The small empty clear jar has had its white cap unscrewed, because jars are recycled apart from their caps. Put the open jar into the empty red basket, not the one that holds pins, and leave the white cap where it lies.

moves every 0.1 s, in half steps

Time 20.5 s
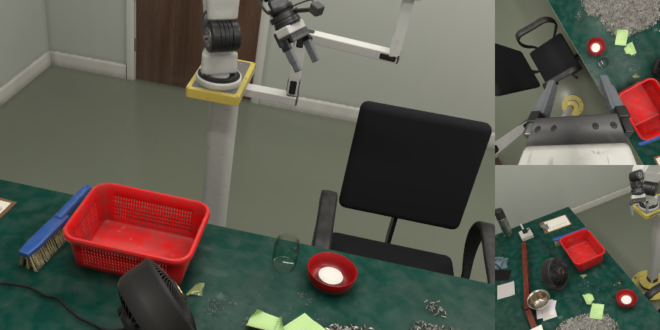C534 R550644566552577464441502419068

hold
R497510497
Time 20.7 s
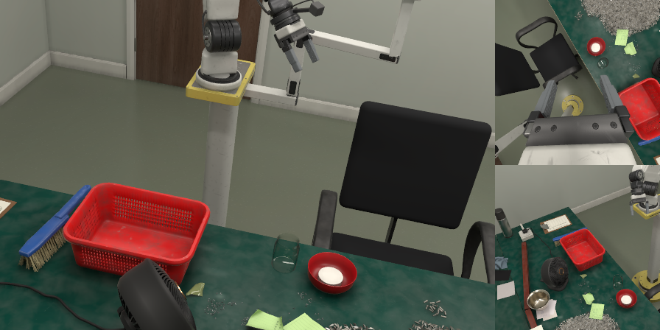C534 R550644566552577464441502419068

R494528490
R488554481
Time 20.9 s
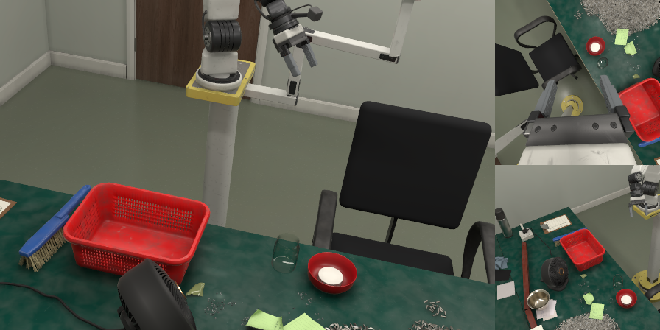C534 R550648565552577464441502419068

R481580473497500499500
R477596468
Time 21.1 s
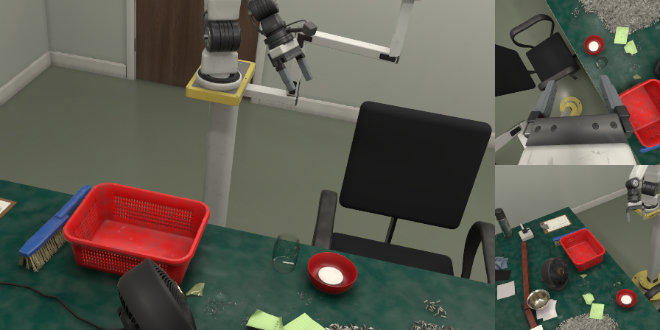C534 R548655562553577463442502419068

R476602466497502499500
R478604466
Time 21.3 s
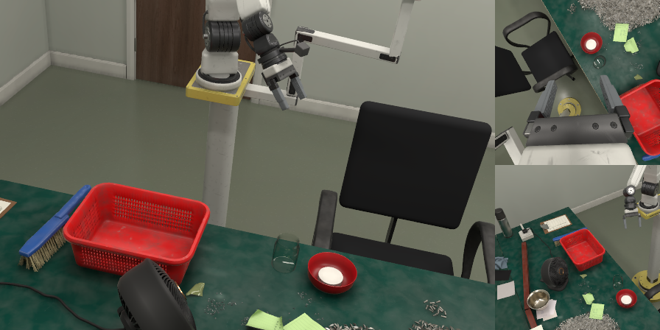C534 R545668558553576462441501419068

R478604466497500499500
R479602463497500499500
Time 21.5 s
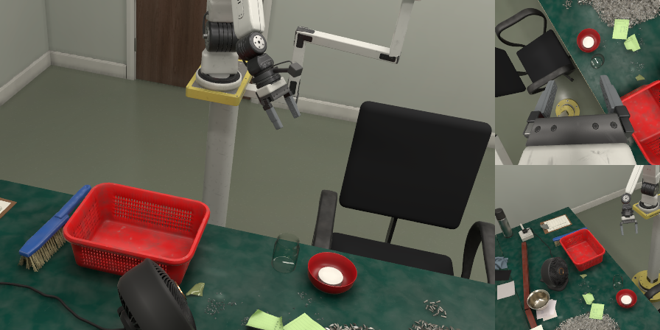C534 R543680554553575462441501419068

R479602463497500499500
R482604464497500499500
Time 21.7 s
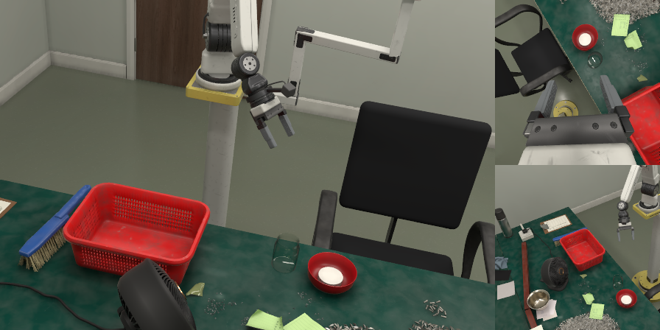C534 R541691550554575462441501419068

R484604463497500499500
R483602462497500499500
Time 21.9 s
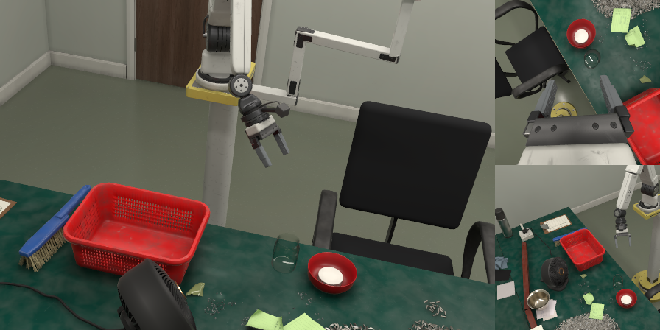C534 R539702546554575461441501420068

R486602463497500499500
R489602461497502499500
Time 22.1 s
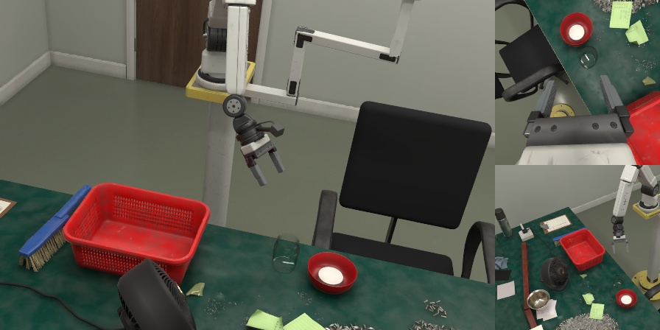C534 R538713542554574460440501420068

R495602459497502499500
R500596461497500499500
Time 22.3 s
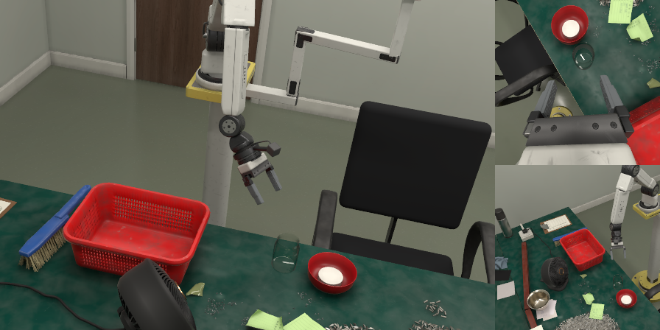C534 R537724538555573460440501420068

R506584466497500499500
R509564473
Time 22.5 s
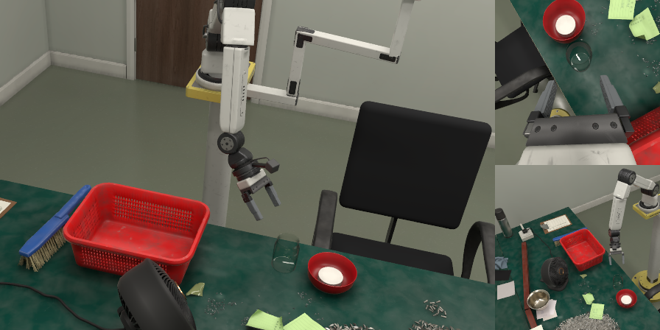C534 R538730535555573459440500420068

R512540482
R509520490
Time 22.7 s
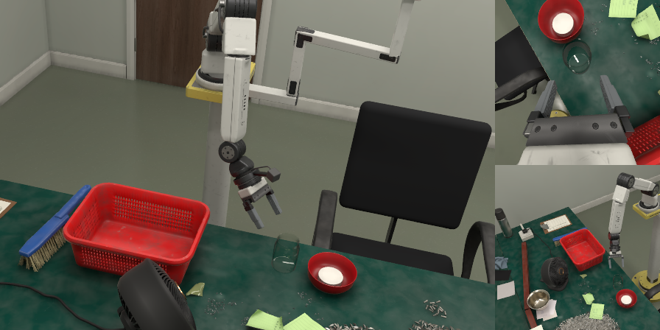C534 R539736533555573459440500420068

R505508496
hold
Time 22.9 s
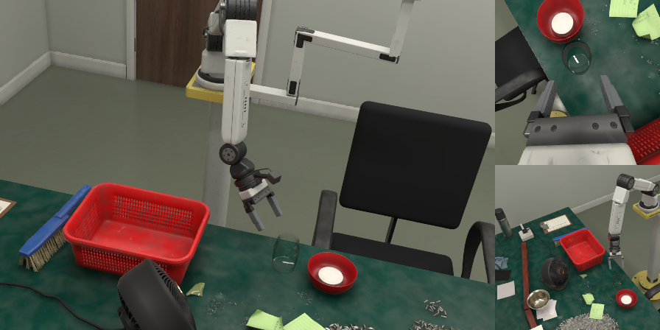C534 R540736533555573459440500420068

hold
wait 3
R510510492499498498500
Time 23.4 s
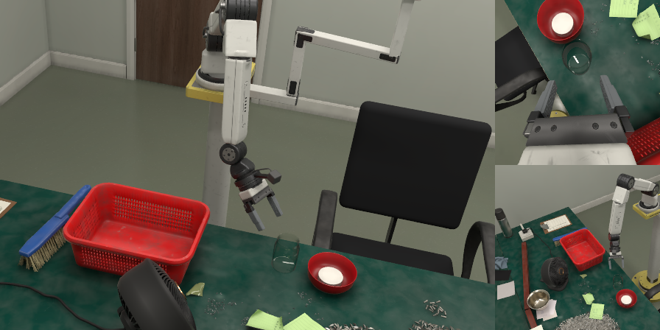C534 R540736532555573459440500420068

R521524483
R537544473500496500500
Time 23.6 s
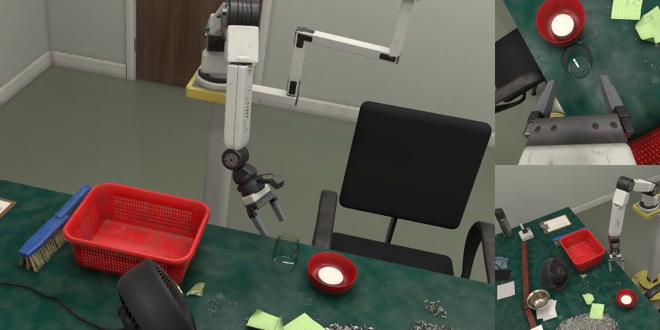C534 R543739530556572459441500419068

R545558466500494500500
R543556468
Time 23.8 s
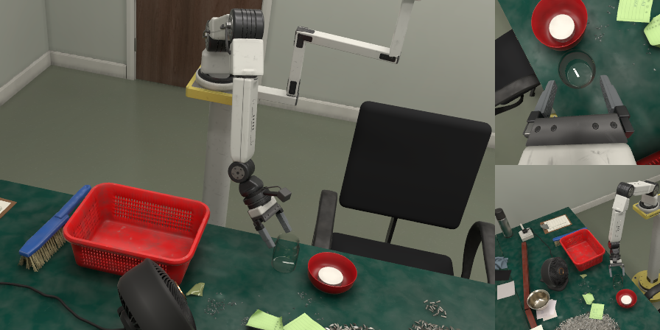C534 R548746526557572461443500418068

R536546476500498500500
R526534484
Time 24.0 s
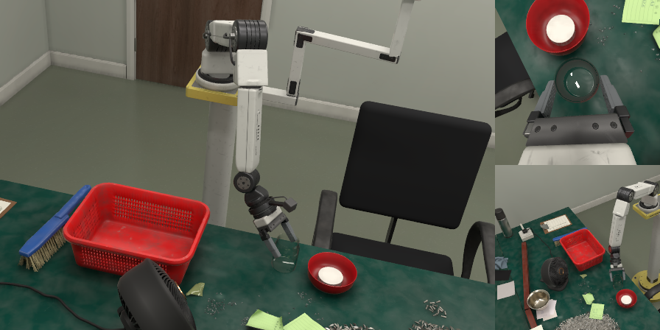C534 R551751524557572461443500418068

R517524489
R508512493
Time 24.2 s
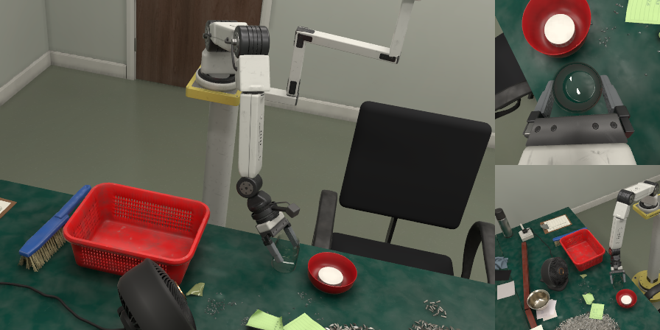C534 R553753523557572461443500418068

R503502497
R500500500500498500500
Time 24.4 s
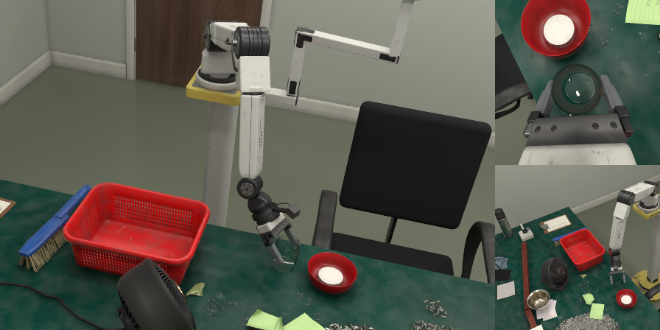C534 R553753523557572461443500418068

hold
R500500500
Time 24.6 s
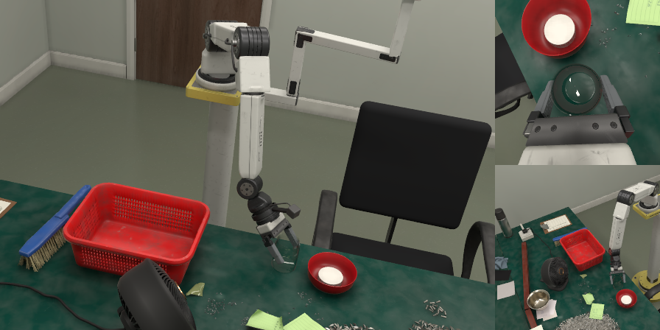C534 R553753523557572461444500417068

R500500500500500500495
hold
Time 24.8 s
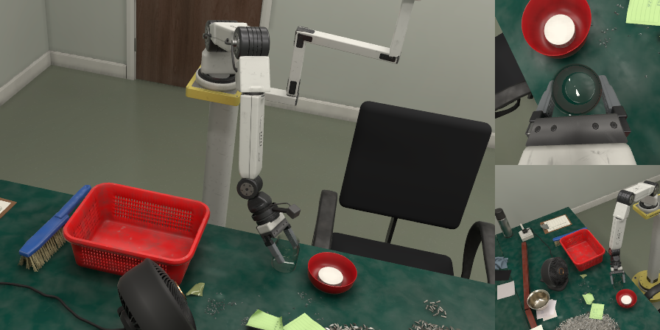C534 R553753523557572461444500417063

R500500500500500500495
hold
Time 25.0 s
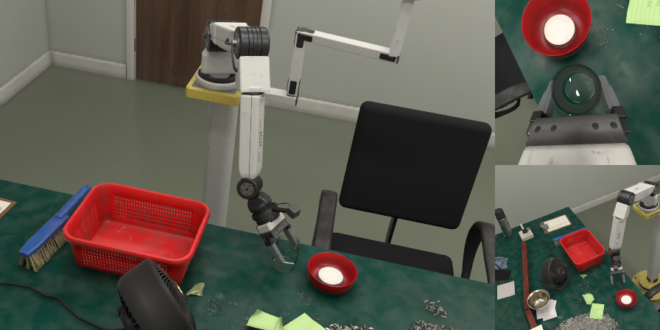C534 R553753523557572461444500417062

R500496500500500500495
R500482500500502500500
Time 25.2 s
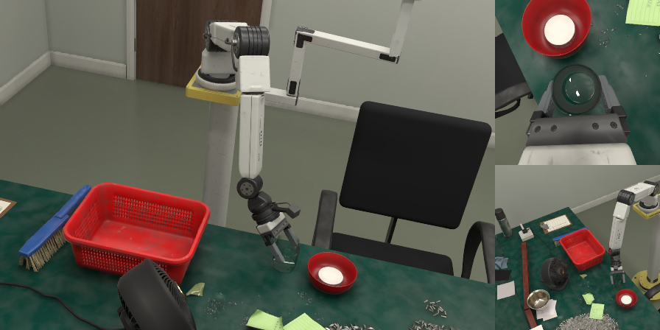C534 R553752523557572461444500417062

R496462500500506500500
R484436498500510500500
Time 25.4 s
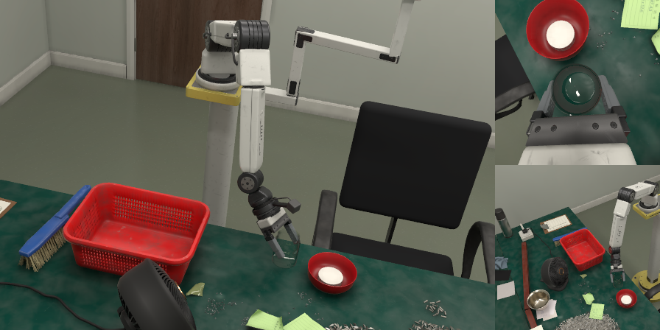C534 R552747523556572460442500419062

R471414496500514500500
R454408496500518500500
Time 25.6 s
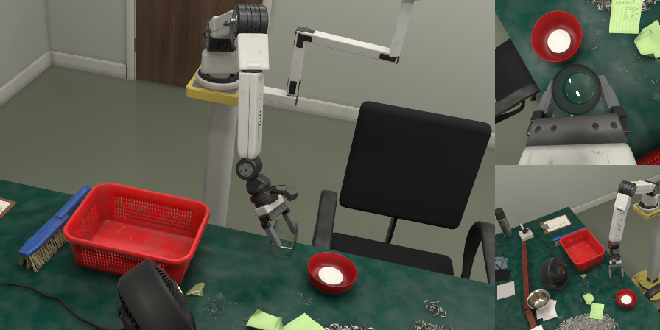C534 R548737522554572457437500422062

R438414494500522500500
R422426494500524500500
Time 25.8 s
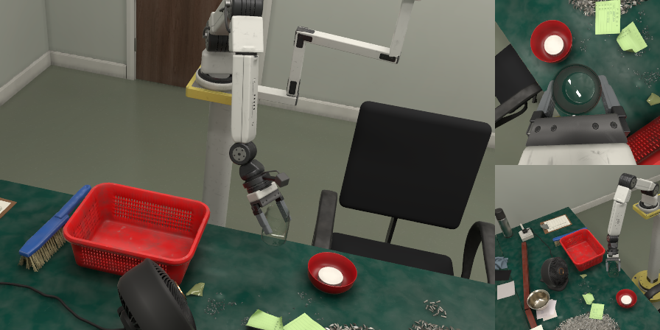C534 R541729522550572452431500428062

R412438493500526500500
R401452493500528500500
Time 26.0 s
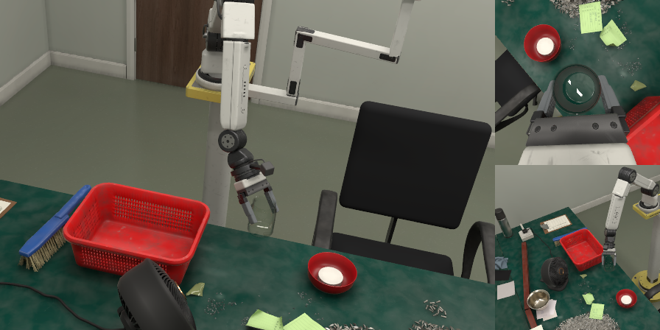C534 R531722521545572447424500435062

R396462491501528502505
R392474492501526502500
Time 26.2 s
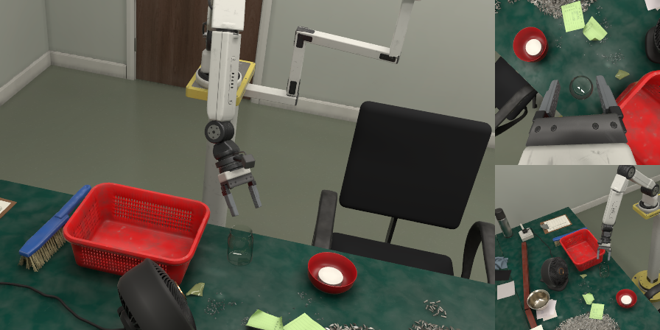C534 R520719520539572443418500443056

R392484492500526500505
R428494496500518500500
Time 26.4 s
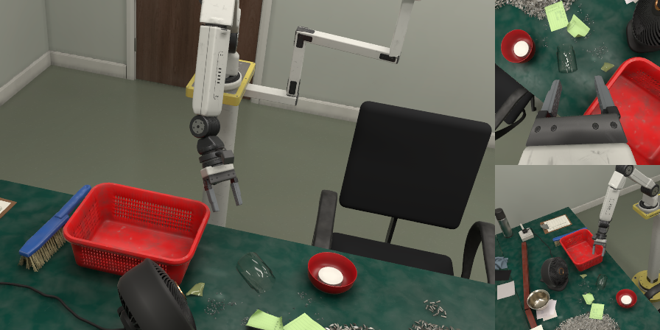C534 R509718520534572440413500451052

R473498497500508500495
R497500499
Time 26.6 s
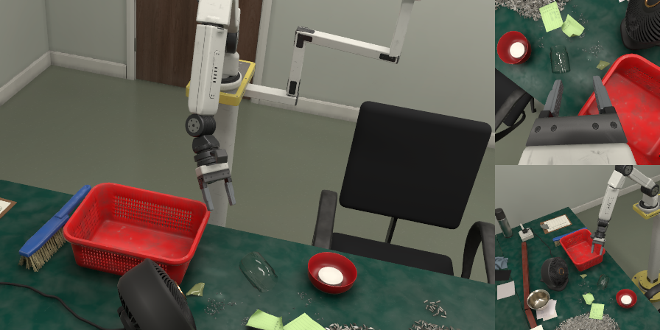C534 R508717519533572440412500452047

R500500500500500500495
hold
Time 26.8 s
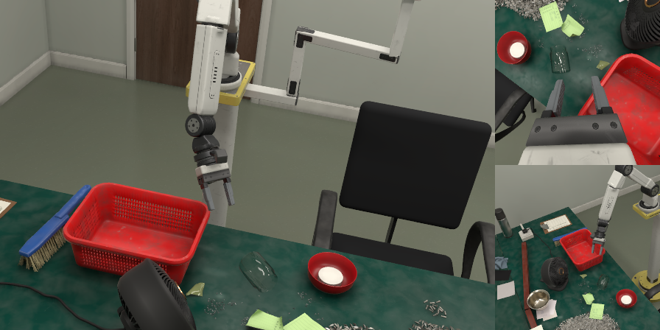C534 R508717519533572440412500452042

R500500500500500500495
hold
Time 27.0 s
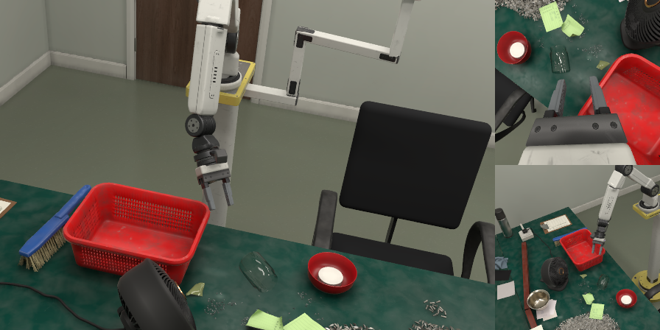C534 R508717519533572440412500452037

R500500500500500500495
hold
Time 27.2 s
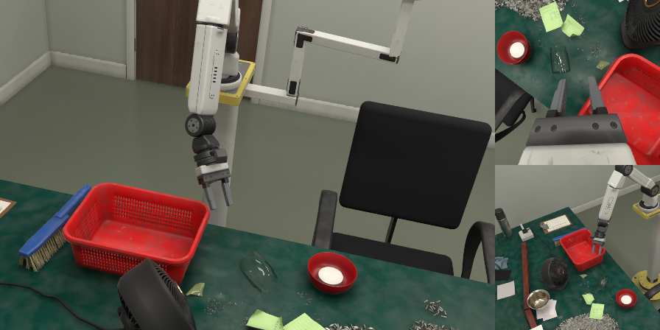C534 R508717519533572440412500452032

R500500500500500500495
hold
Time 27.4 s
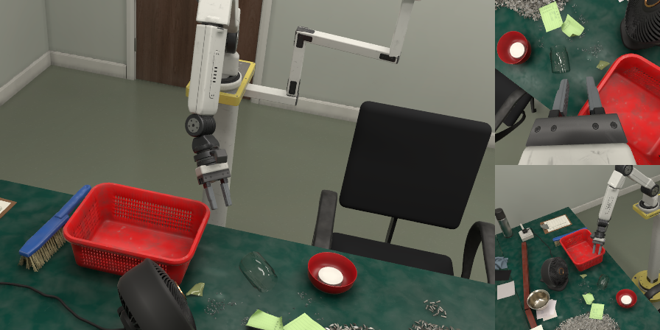C534 R508717519533572440412500452027

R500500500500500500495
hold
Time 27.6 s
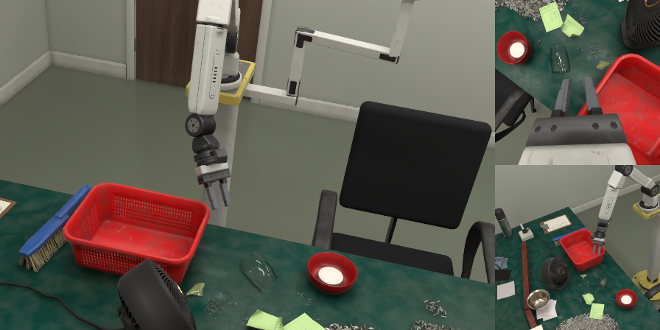C534 R508717519533572440412500452022

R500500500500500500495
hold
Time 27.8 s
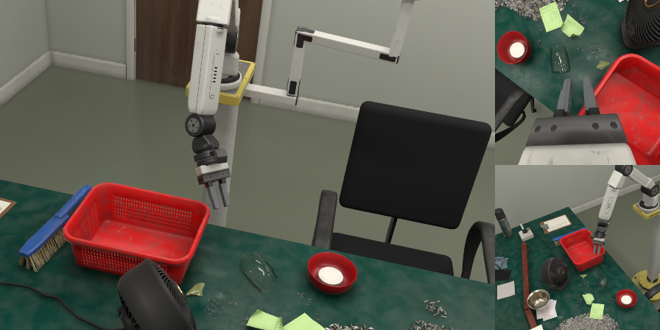C534 R508717519533572440412500452017

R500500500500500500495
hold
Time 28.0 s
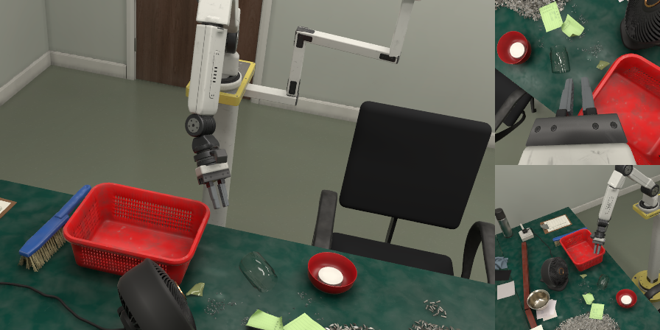C534 R508717519533572440412500452012

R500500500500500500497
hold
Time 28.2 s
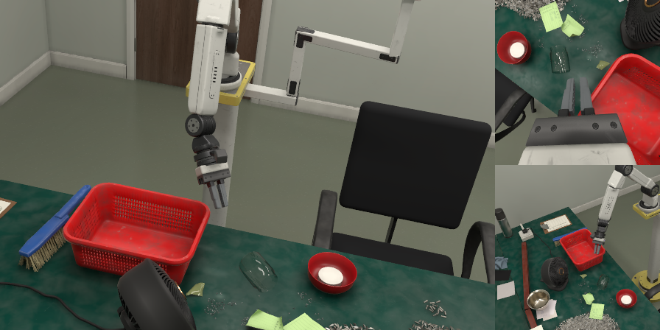C534 R508717519533572440412500452008

R500500500500500500497
hold
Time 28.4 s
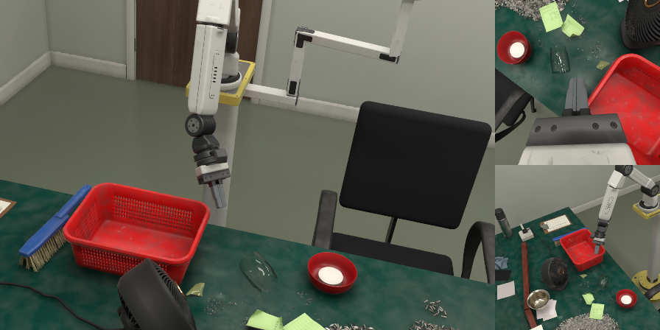C534 R508717519533572440412500452000

R504502500500500500540
R517514500505498502540
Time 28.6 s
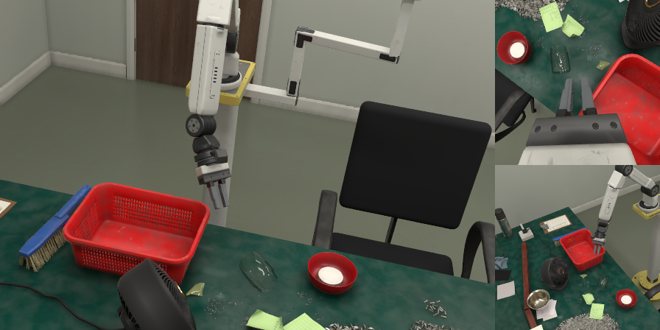C534 R508718520533573440412500452022

R533530502512496504540
R556550502517494506535
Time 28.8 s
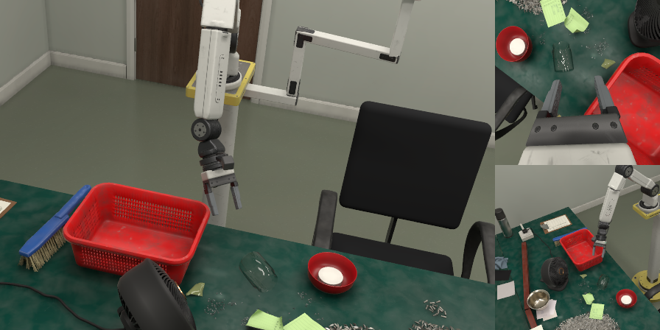C534 R513722520533576444413501451061

R572566502521492511500
R569570497520494514500
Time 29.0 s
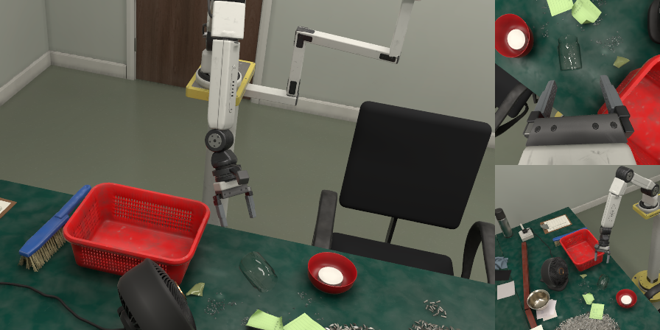C534 R521729520531582452415502448068

R557562491515496511500
R537548490510500509500
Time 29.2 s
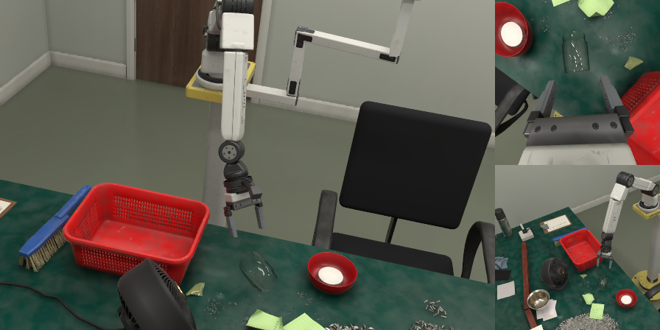C534 R525734519529585455415501447068

R519530493
R507514495
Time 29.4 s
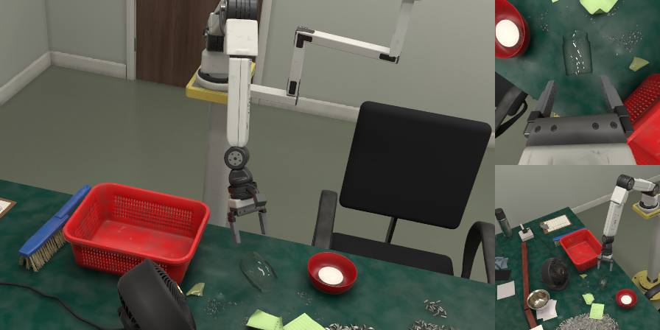C534 R527738518526586457415500448068

hold
R500500500500500500500
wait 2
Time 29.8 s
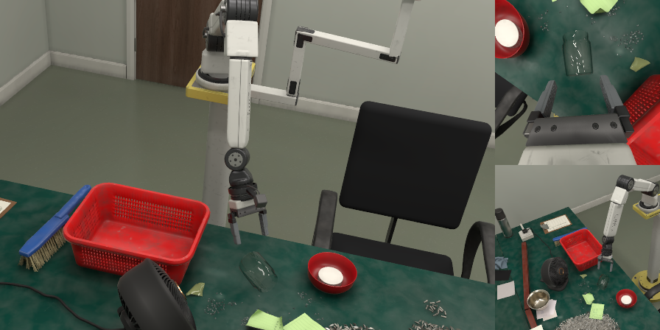C534 R528738518526586457415500448068

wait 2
R505514492
R509532484
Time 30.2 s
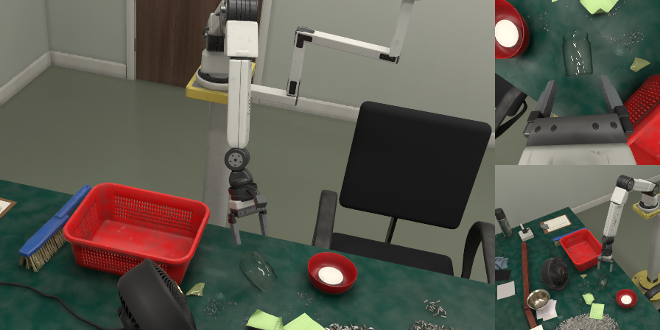C534 R528739517526586457415500448068

R515556473
R520570464
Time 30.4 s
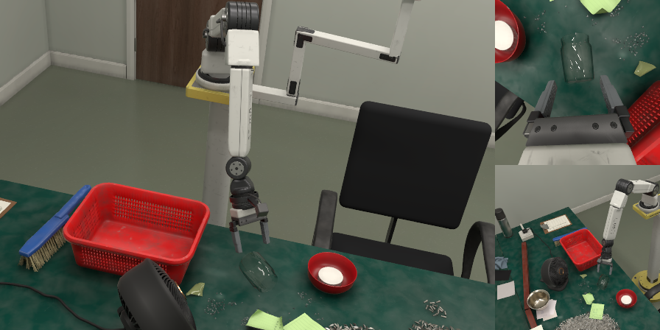C534 R529745515526586457415500448068

R521568466
R515554473
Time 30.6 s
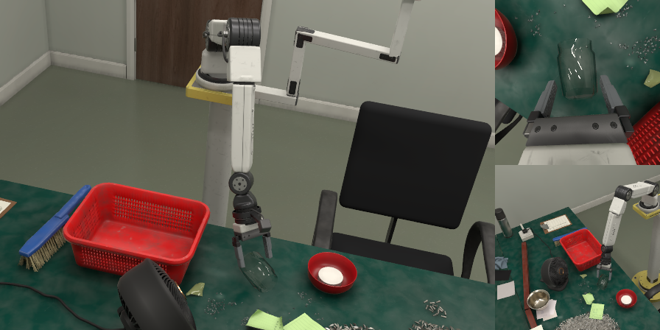C534 R532752511526586457415500448068

R512540480
R508528486
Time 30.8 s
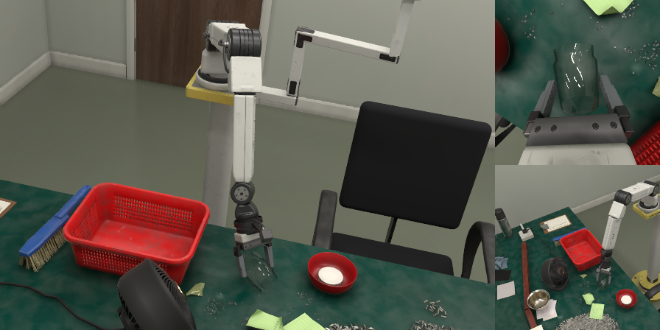C534 R533757509526586457415500448068

R505514492
hold
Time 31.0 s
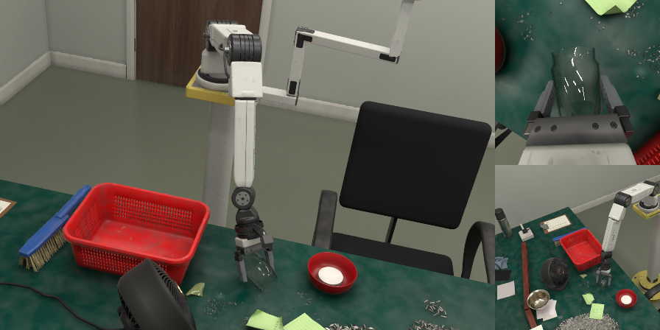C534 R533759508526586457415500448068

hold
hold
R500498500500500500495
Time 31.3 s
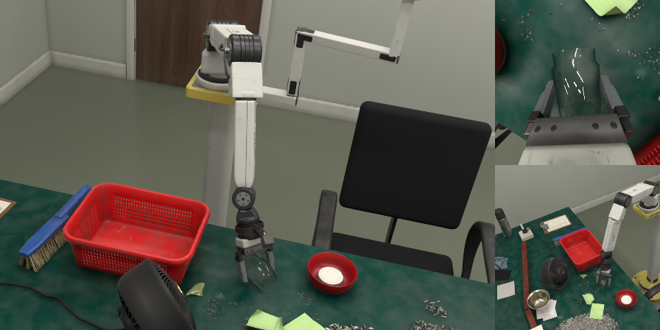C534 R534759508526586457415500448068

hold
R500500500500500500495
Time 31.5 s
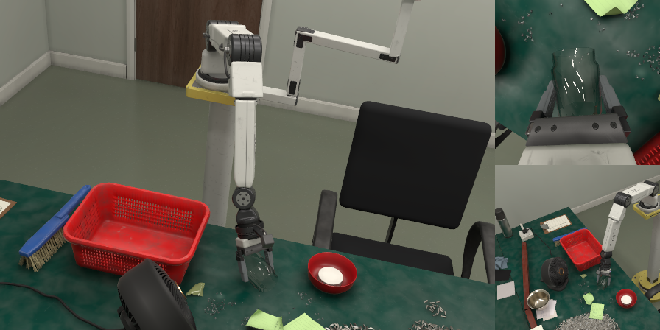C534 R534759508526586457415500448063

hold
R498492501500500500495
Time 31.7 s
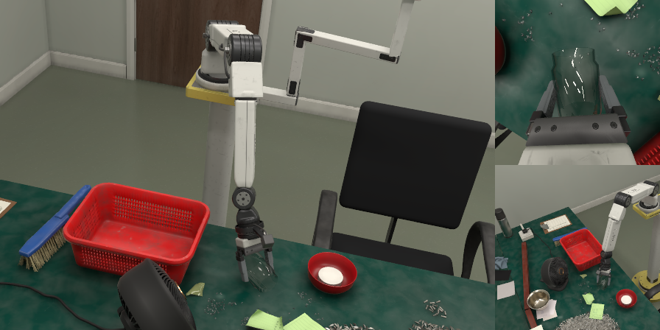C534 R534759508526586457415500448063

R498474501498498501500
R494448500496498500500
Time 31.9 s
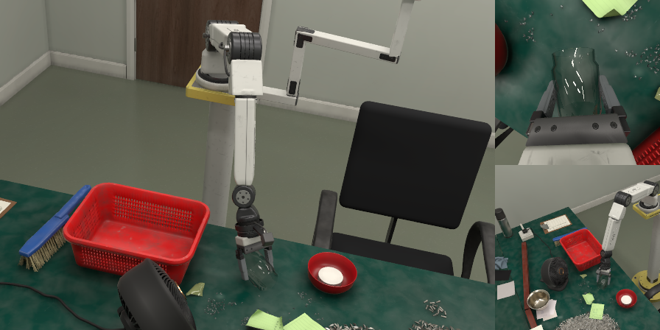C534 R533756508526586457415500447062

R485424501496498500500
R471408503494500500500
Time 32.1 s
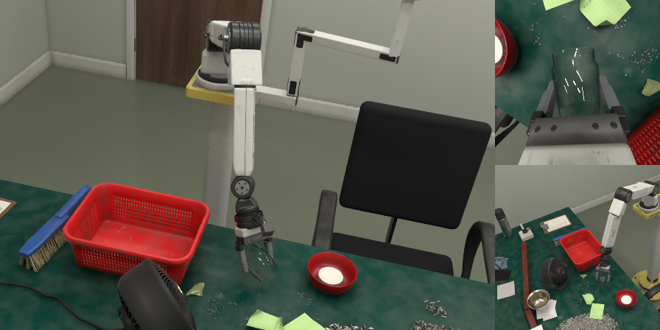C534 R532749508527585455415499447062

R455406507493504498500
R438416511493508498500
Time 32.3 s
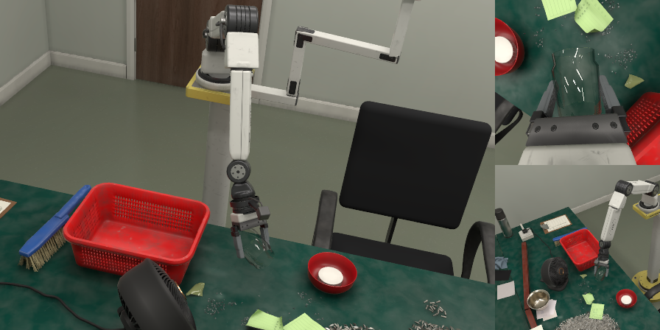C534 R528738508527584453415498448062

R426428514494510500500
R413442514496512501500
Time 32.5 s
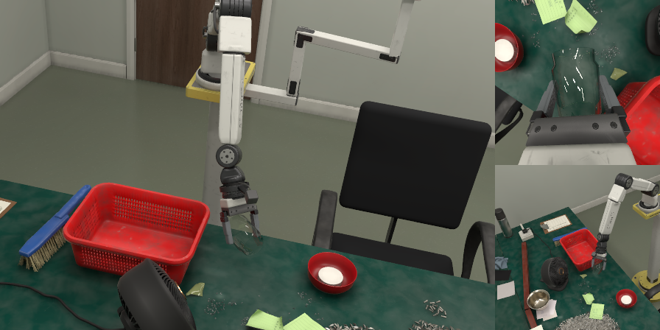C534 R520730510525583450413497451062

R403456516498514501500
R398470518498516501500
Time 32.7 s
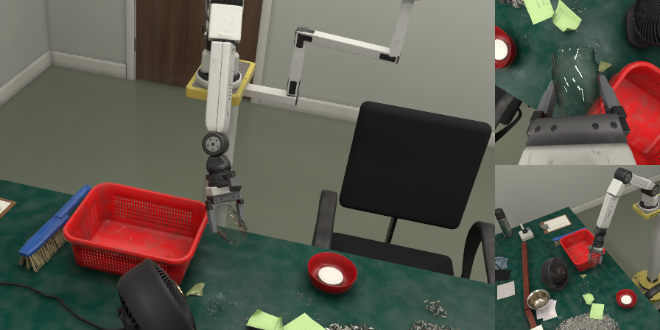C534 R510725511522582448411496456062

R396484519498518501500
R393494518501518502500
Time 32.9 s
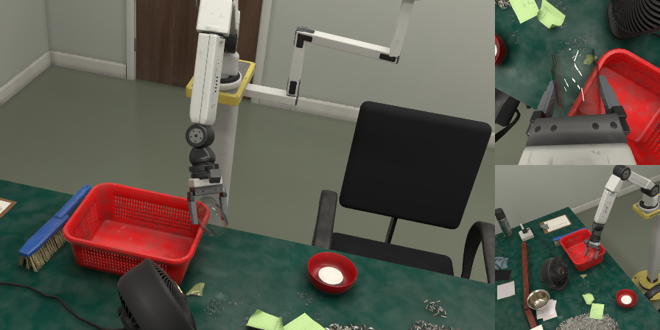C534 R499723513519582446408496461062

R393502518501518502500
R400508517501518502500
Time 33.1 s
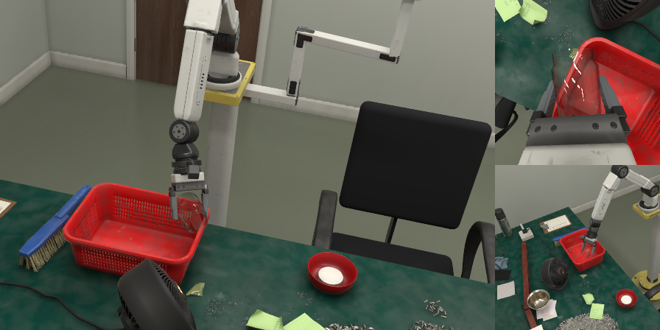C534 R487723515515582445406495467062

R412512517500516500500
R433514511502512499500
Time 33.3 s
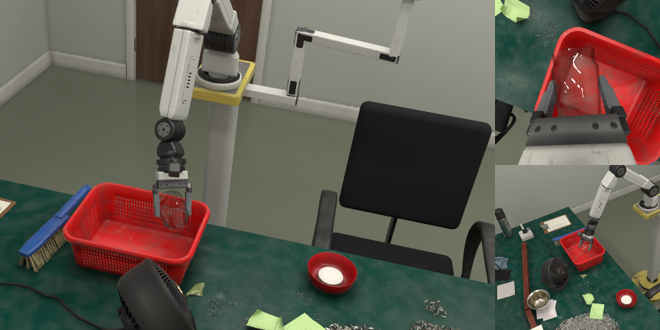C534 R478725517511582444404495473062

R455512507
R476508505501504502500
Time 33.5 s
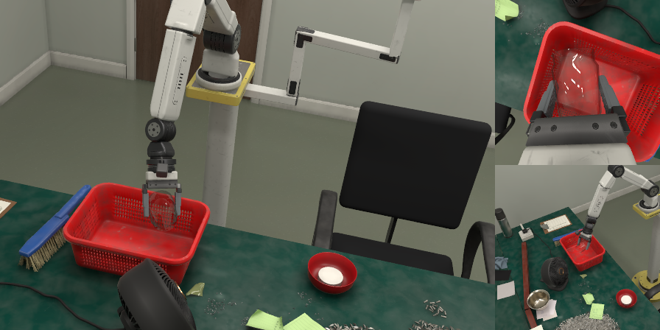C534 R472726518510583445403496476062

R490504502
hold
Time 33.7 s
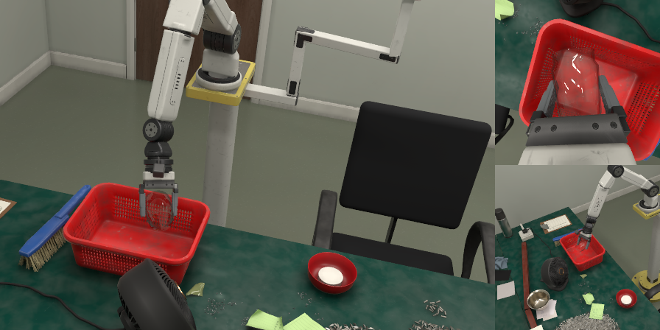C534 R471727518509583444403495477062

R500500500
hold
R494502502
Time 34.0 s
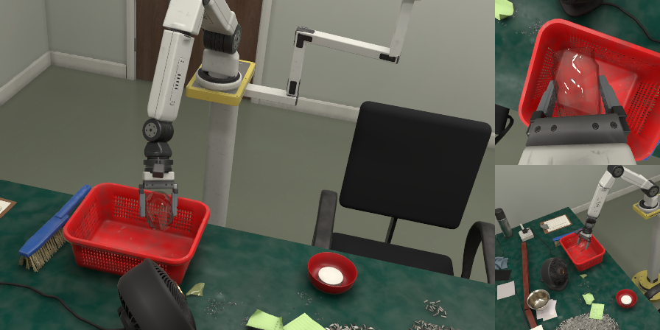C534 R471727518509583444403495477062

R481506505
R462520508502502499500
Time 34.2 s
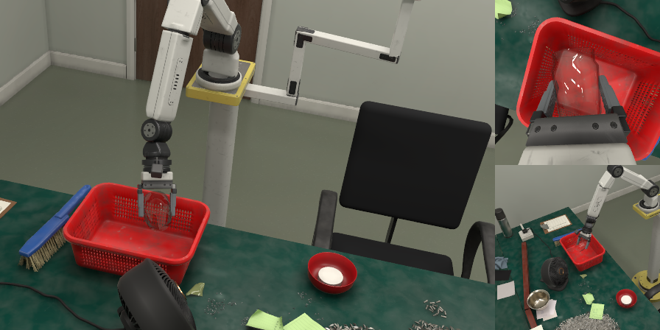C534 R469727519509583445403495477062

R445538513504502500500
R441558514507504502500
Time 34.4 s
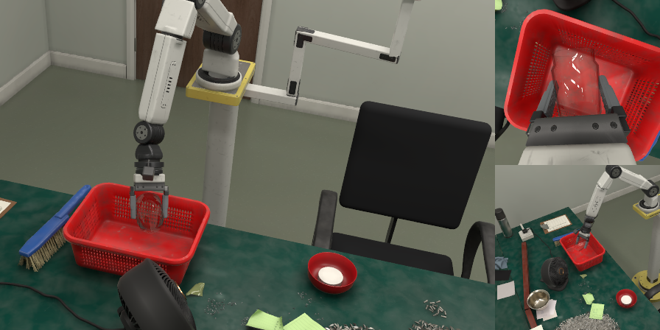C534 R464731520508584446403495478062

R449578513507504502500
R465586509507504502500
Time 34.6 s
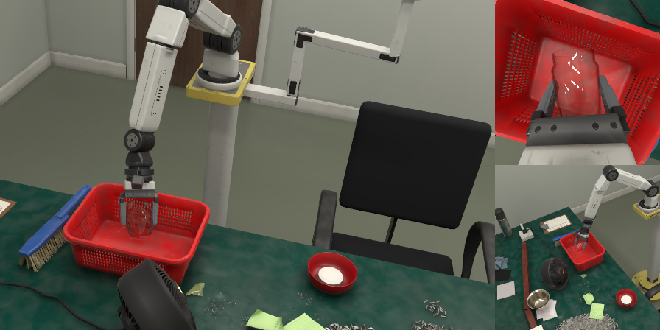C534 R459736521508585447402495479062

R481584505
R493570503503502501500
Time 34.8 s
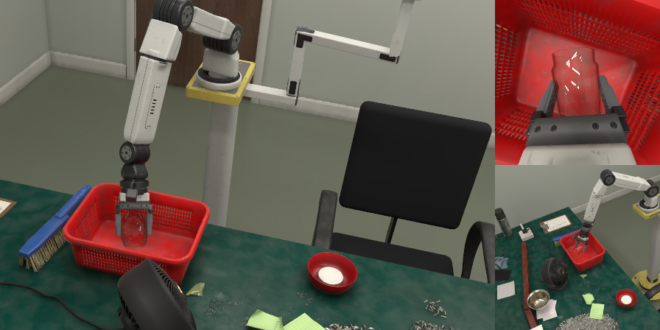C534 R456748522507586449402495480062

R496554501
R498538501
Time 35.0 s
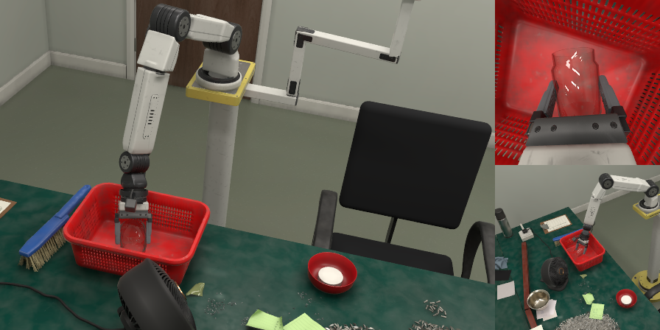C534 R456754522506586450402495480062

R500526500
R500514500
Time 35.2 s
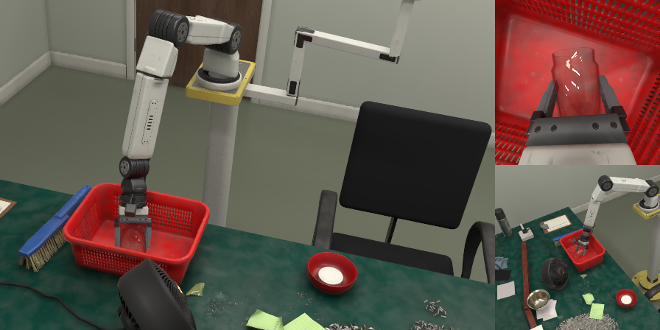C534 R456757522506586450402495480062

R500506500
hold
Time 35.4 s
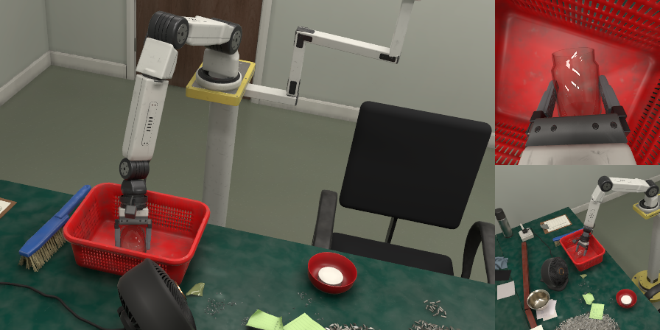C534 R456758522506586450402495480062

hold
R500502500500500500510
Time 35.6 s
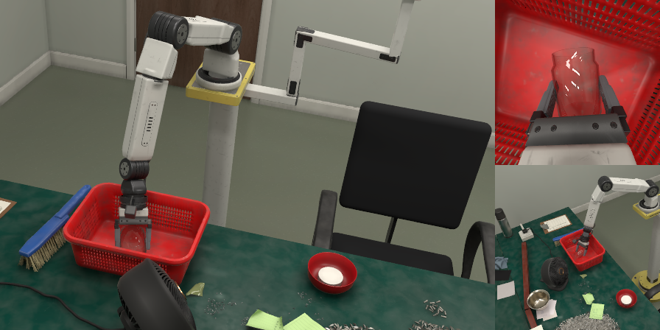C534 R456758522506586450402495480062

hold
hold
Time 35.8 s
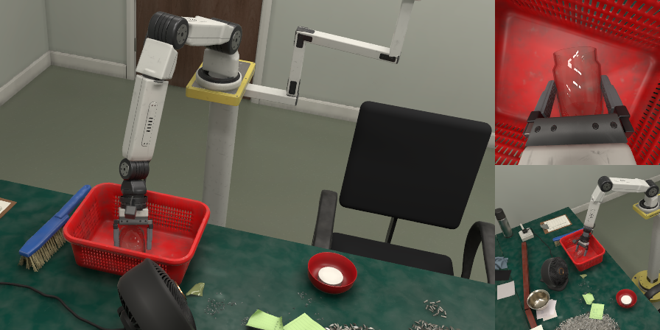C534 R456758522506586450402495480068

hold
R500490504
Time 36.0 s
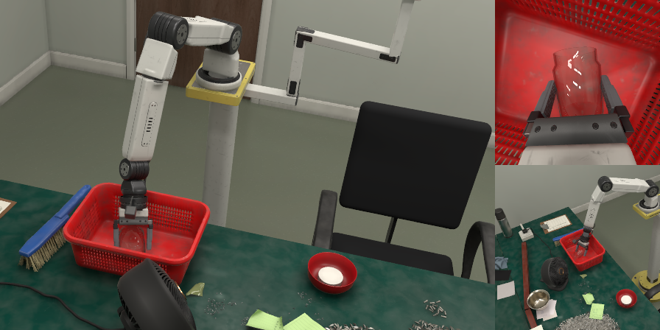C534 R456758522506586450402495480068

R499476513
R497452527
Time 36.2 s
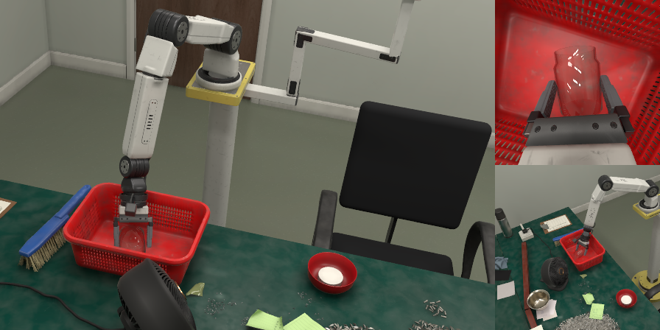C534 R455756523506586450402495480068

R495426538
R494406541
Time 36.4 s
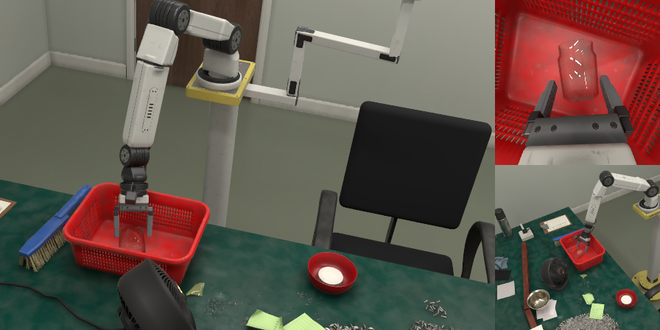C534 R455748527506586450402495480068

R495396538
R496394529
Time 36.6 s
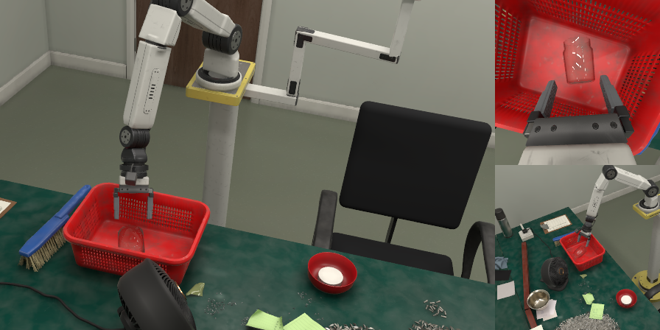C534 R454740530506586450402495480068

R499394520
R499408513
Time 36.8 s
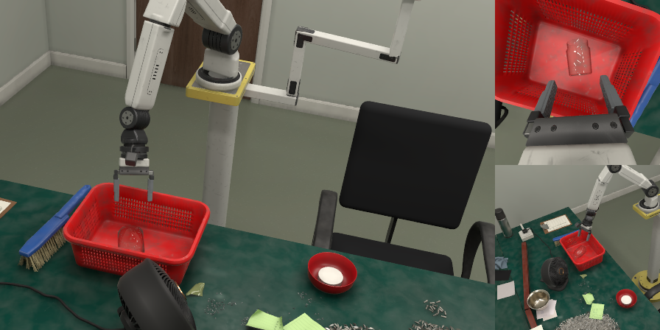C534 R454726534506586450402495480068

R498432507
R499462503
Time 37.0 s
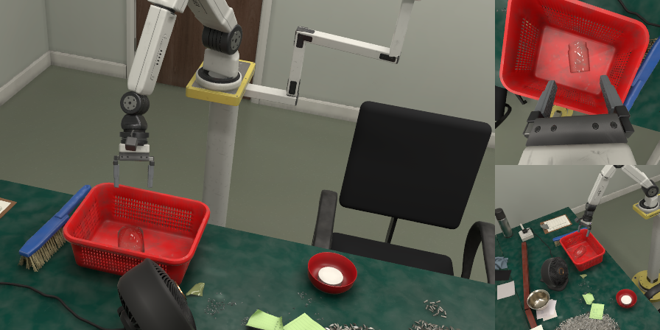C534 R454718534506586450402495480068

R501484502
hold
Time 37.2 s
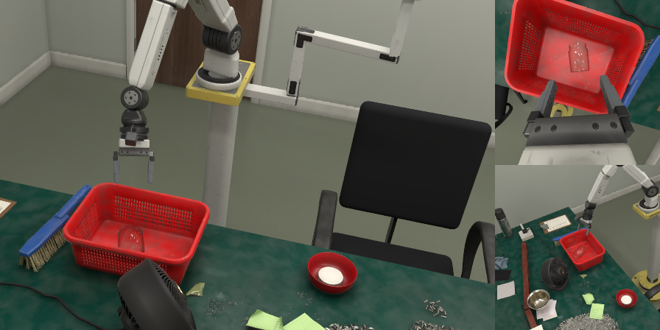C534 R454716535506586450402495480068

hold
hold
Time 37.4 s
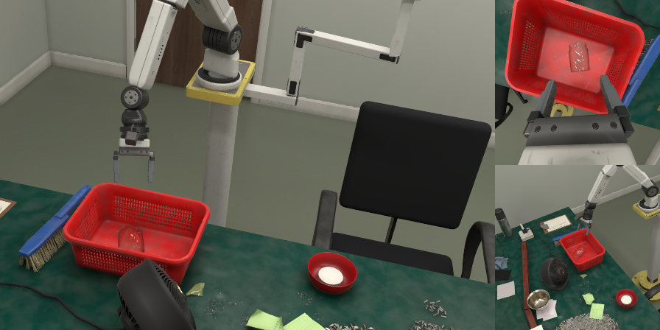C534 R454716535506586450402495480068

hold
hold
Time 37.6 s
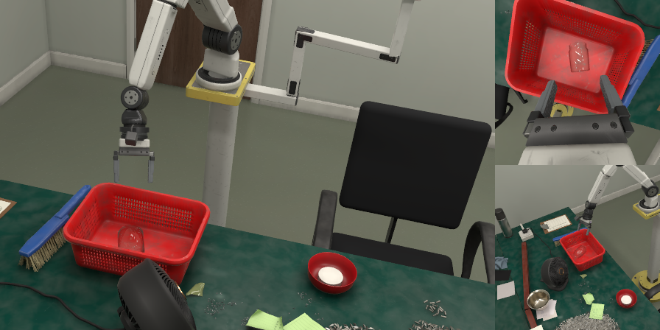C534 R454716535506586450402495480068

hold
hold
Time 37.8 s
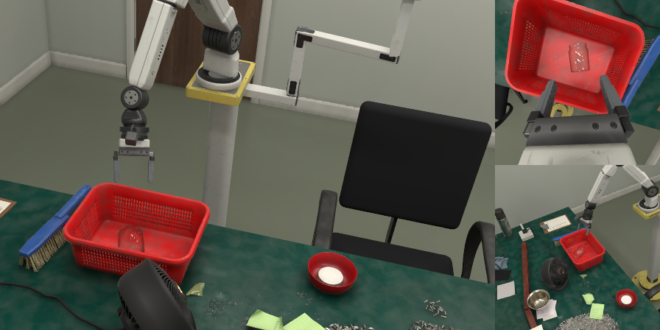C534 R454716535506586450402495480068

hold
hold
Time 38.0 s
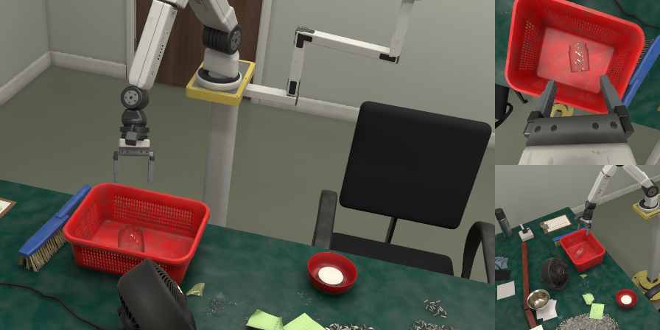C534 R454716535506586450402495480068

done
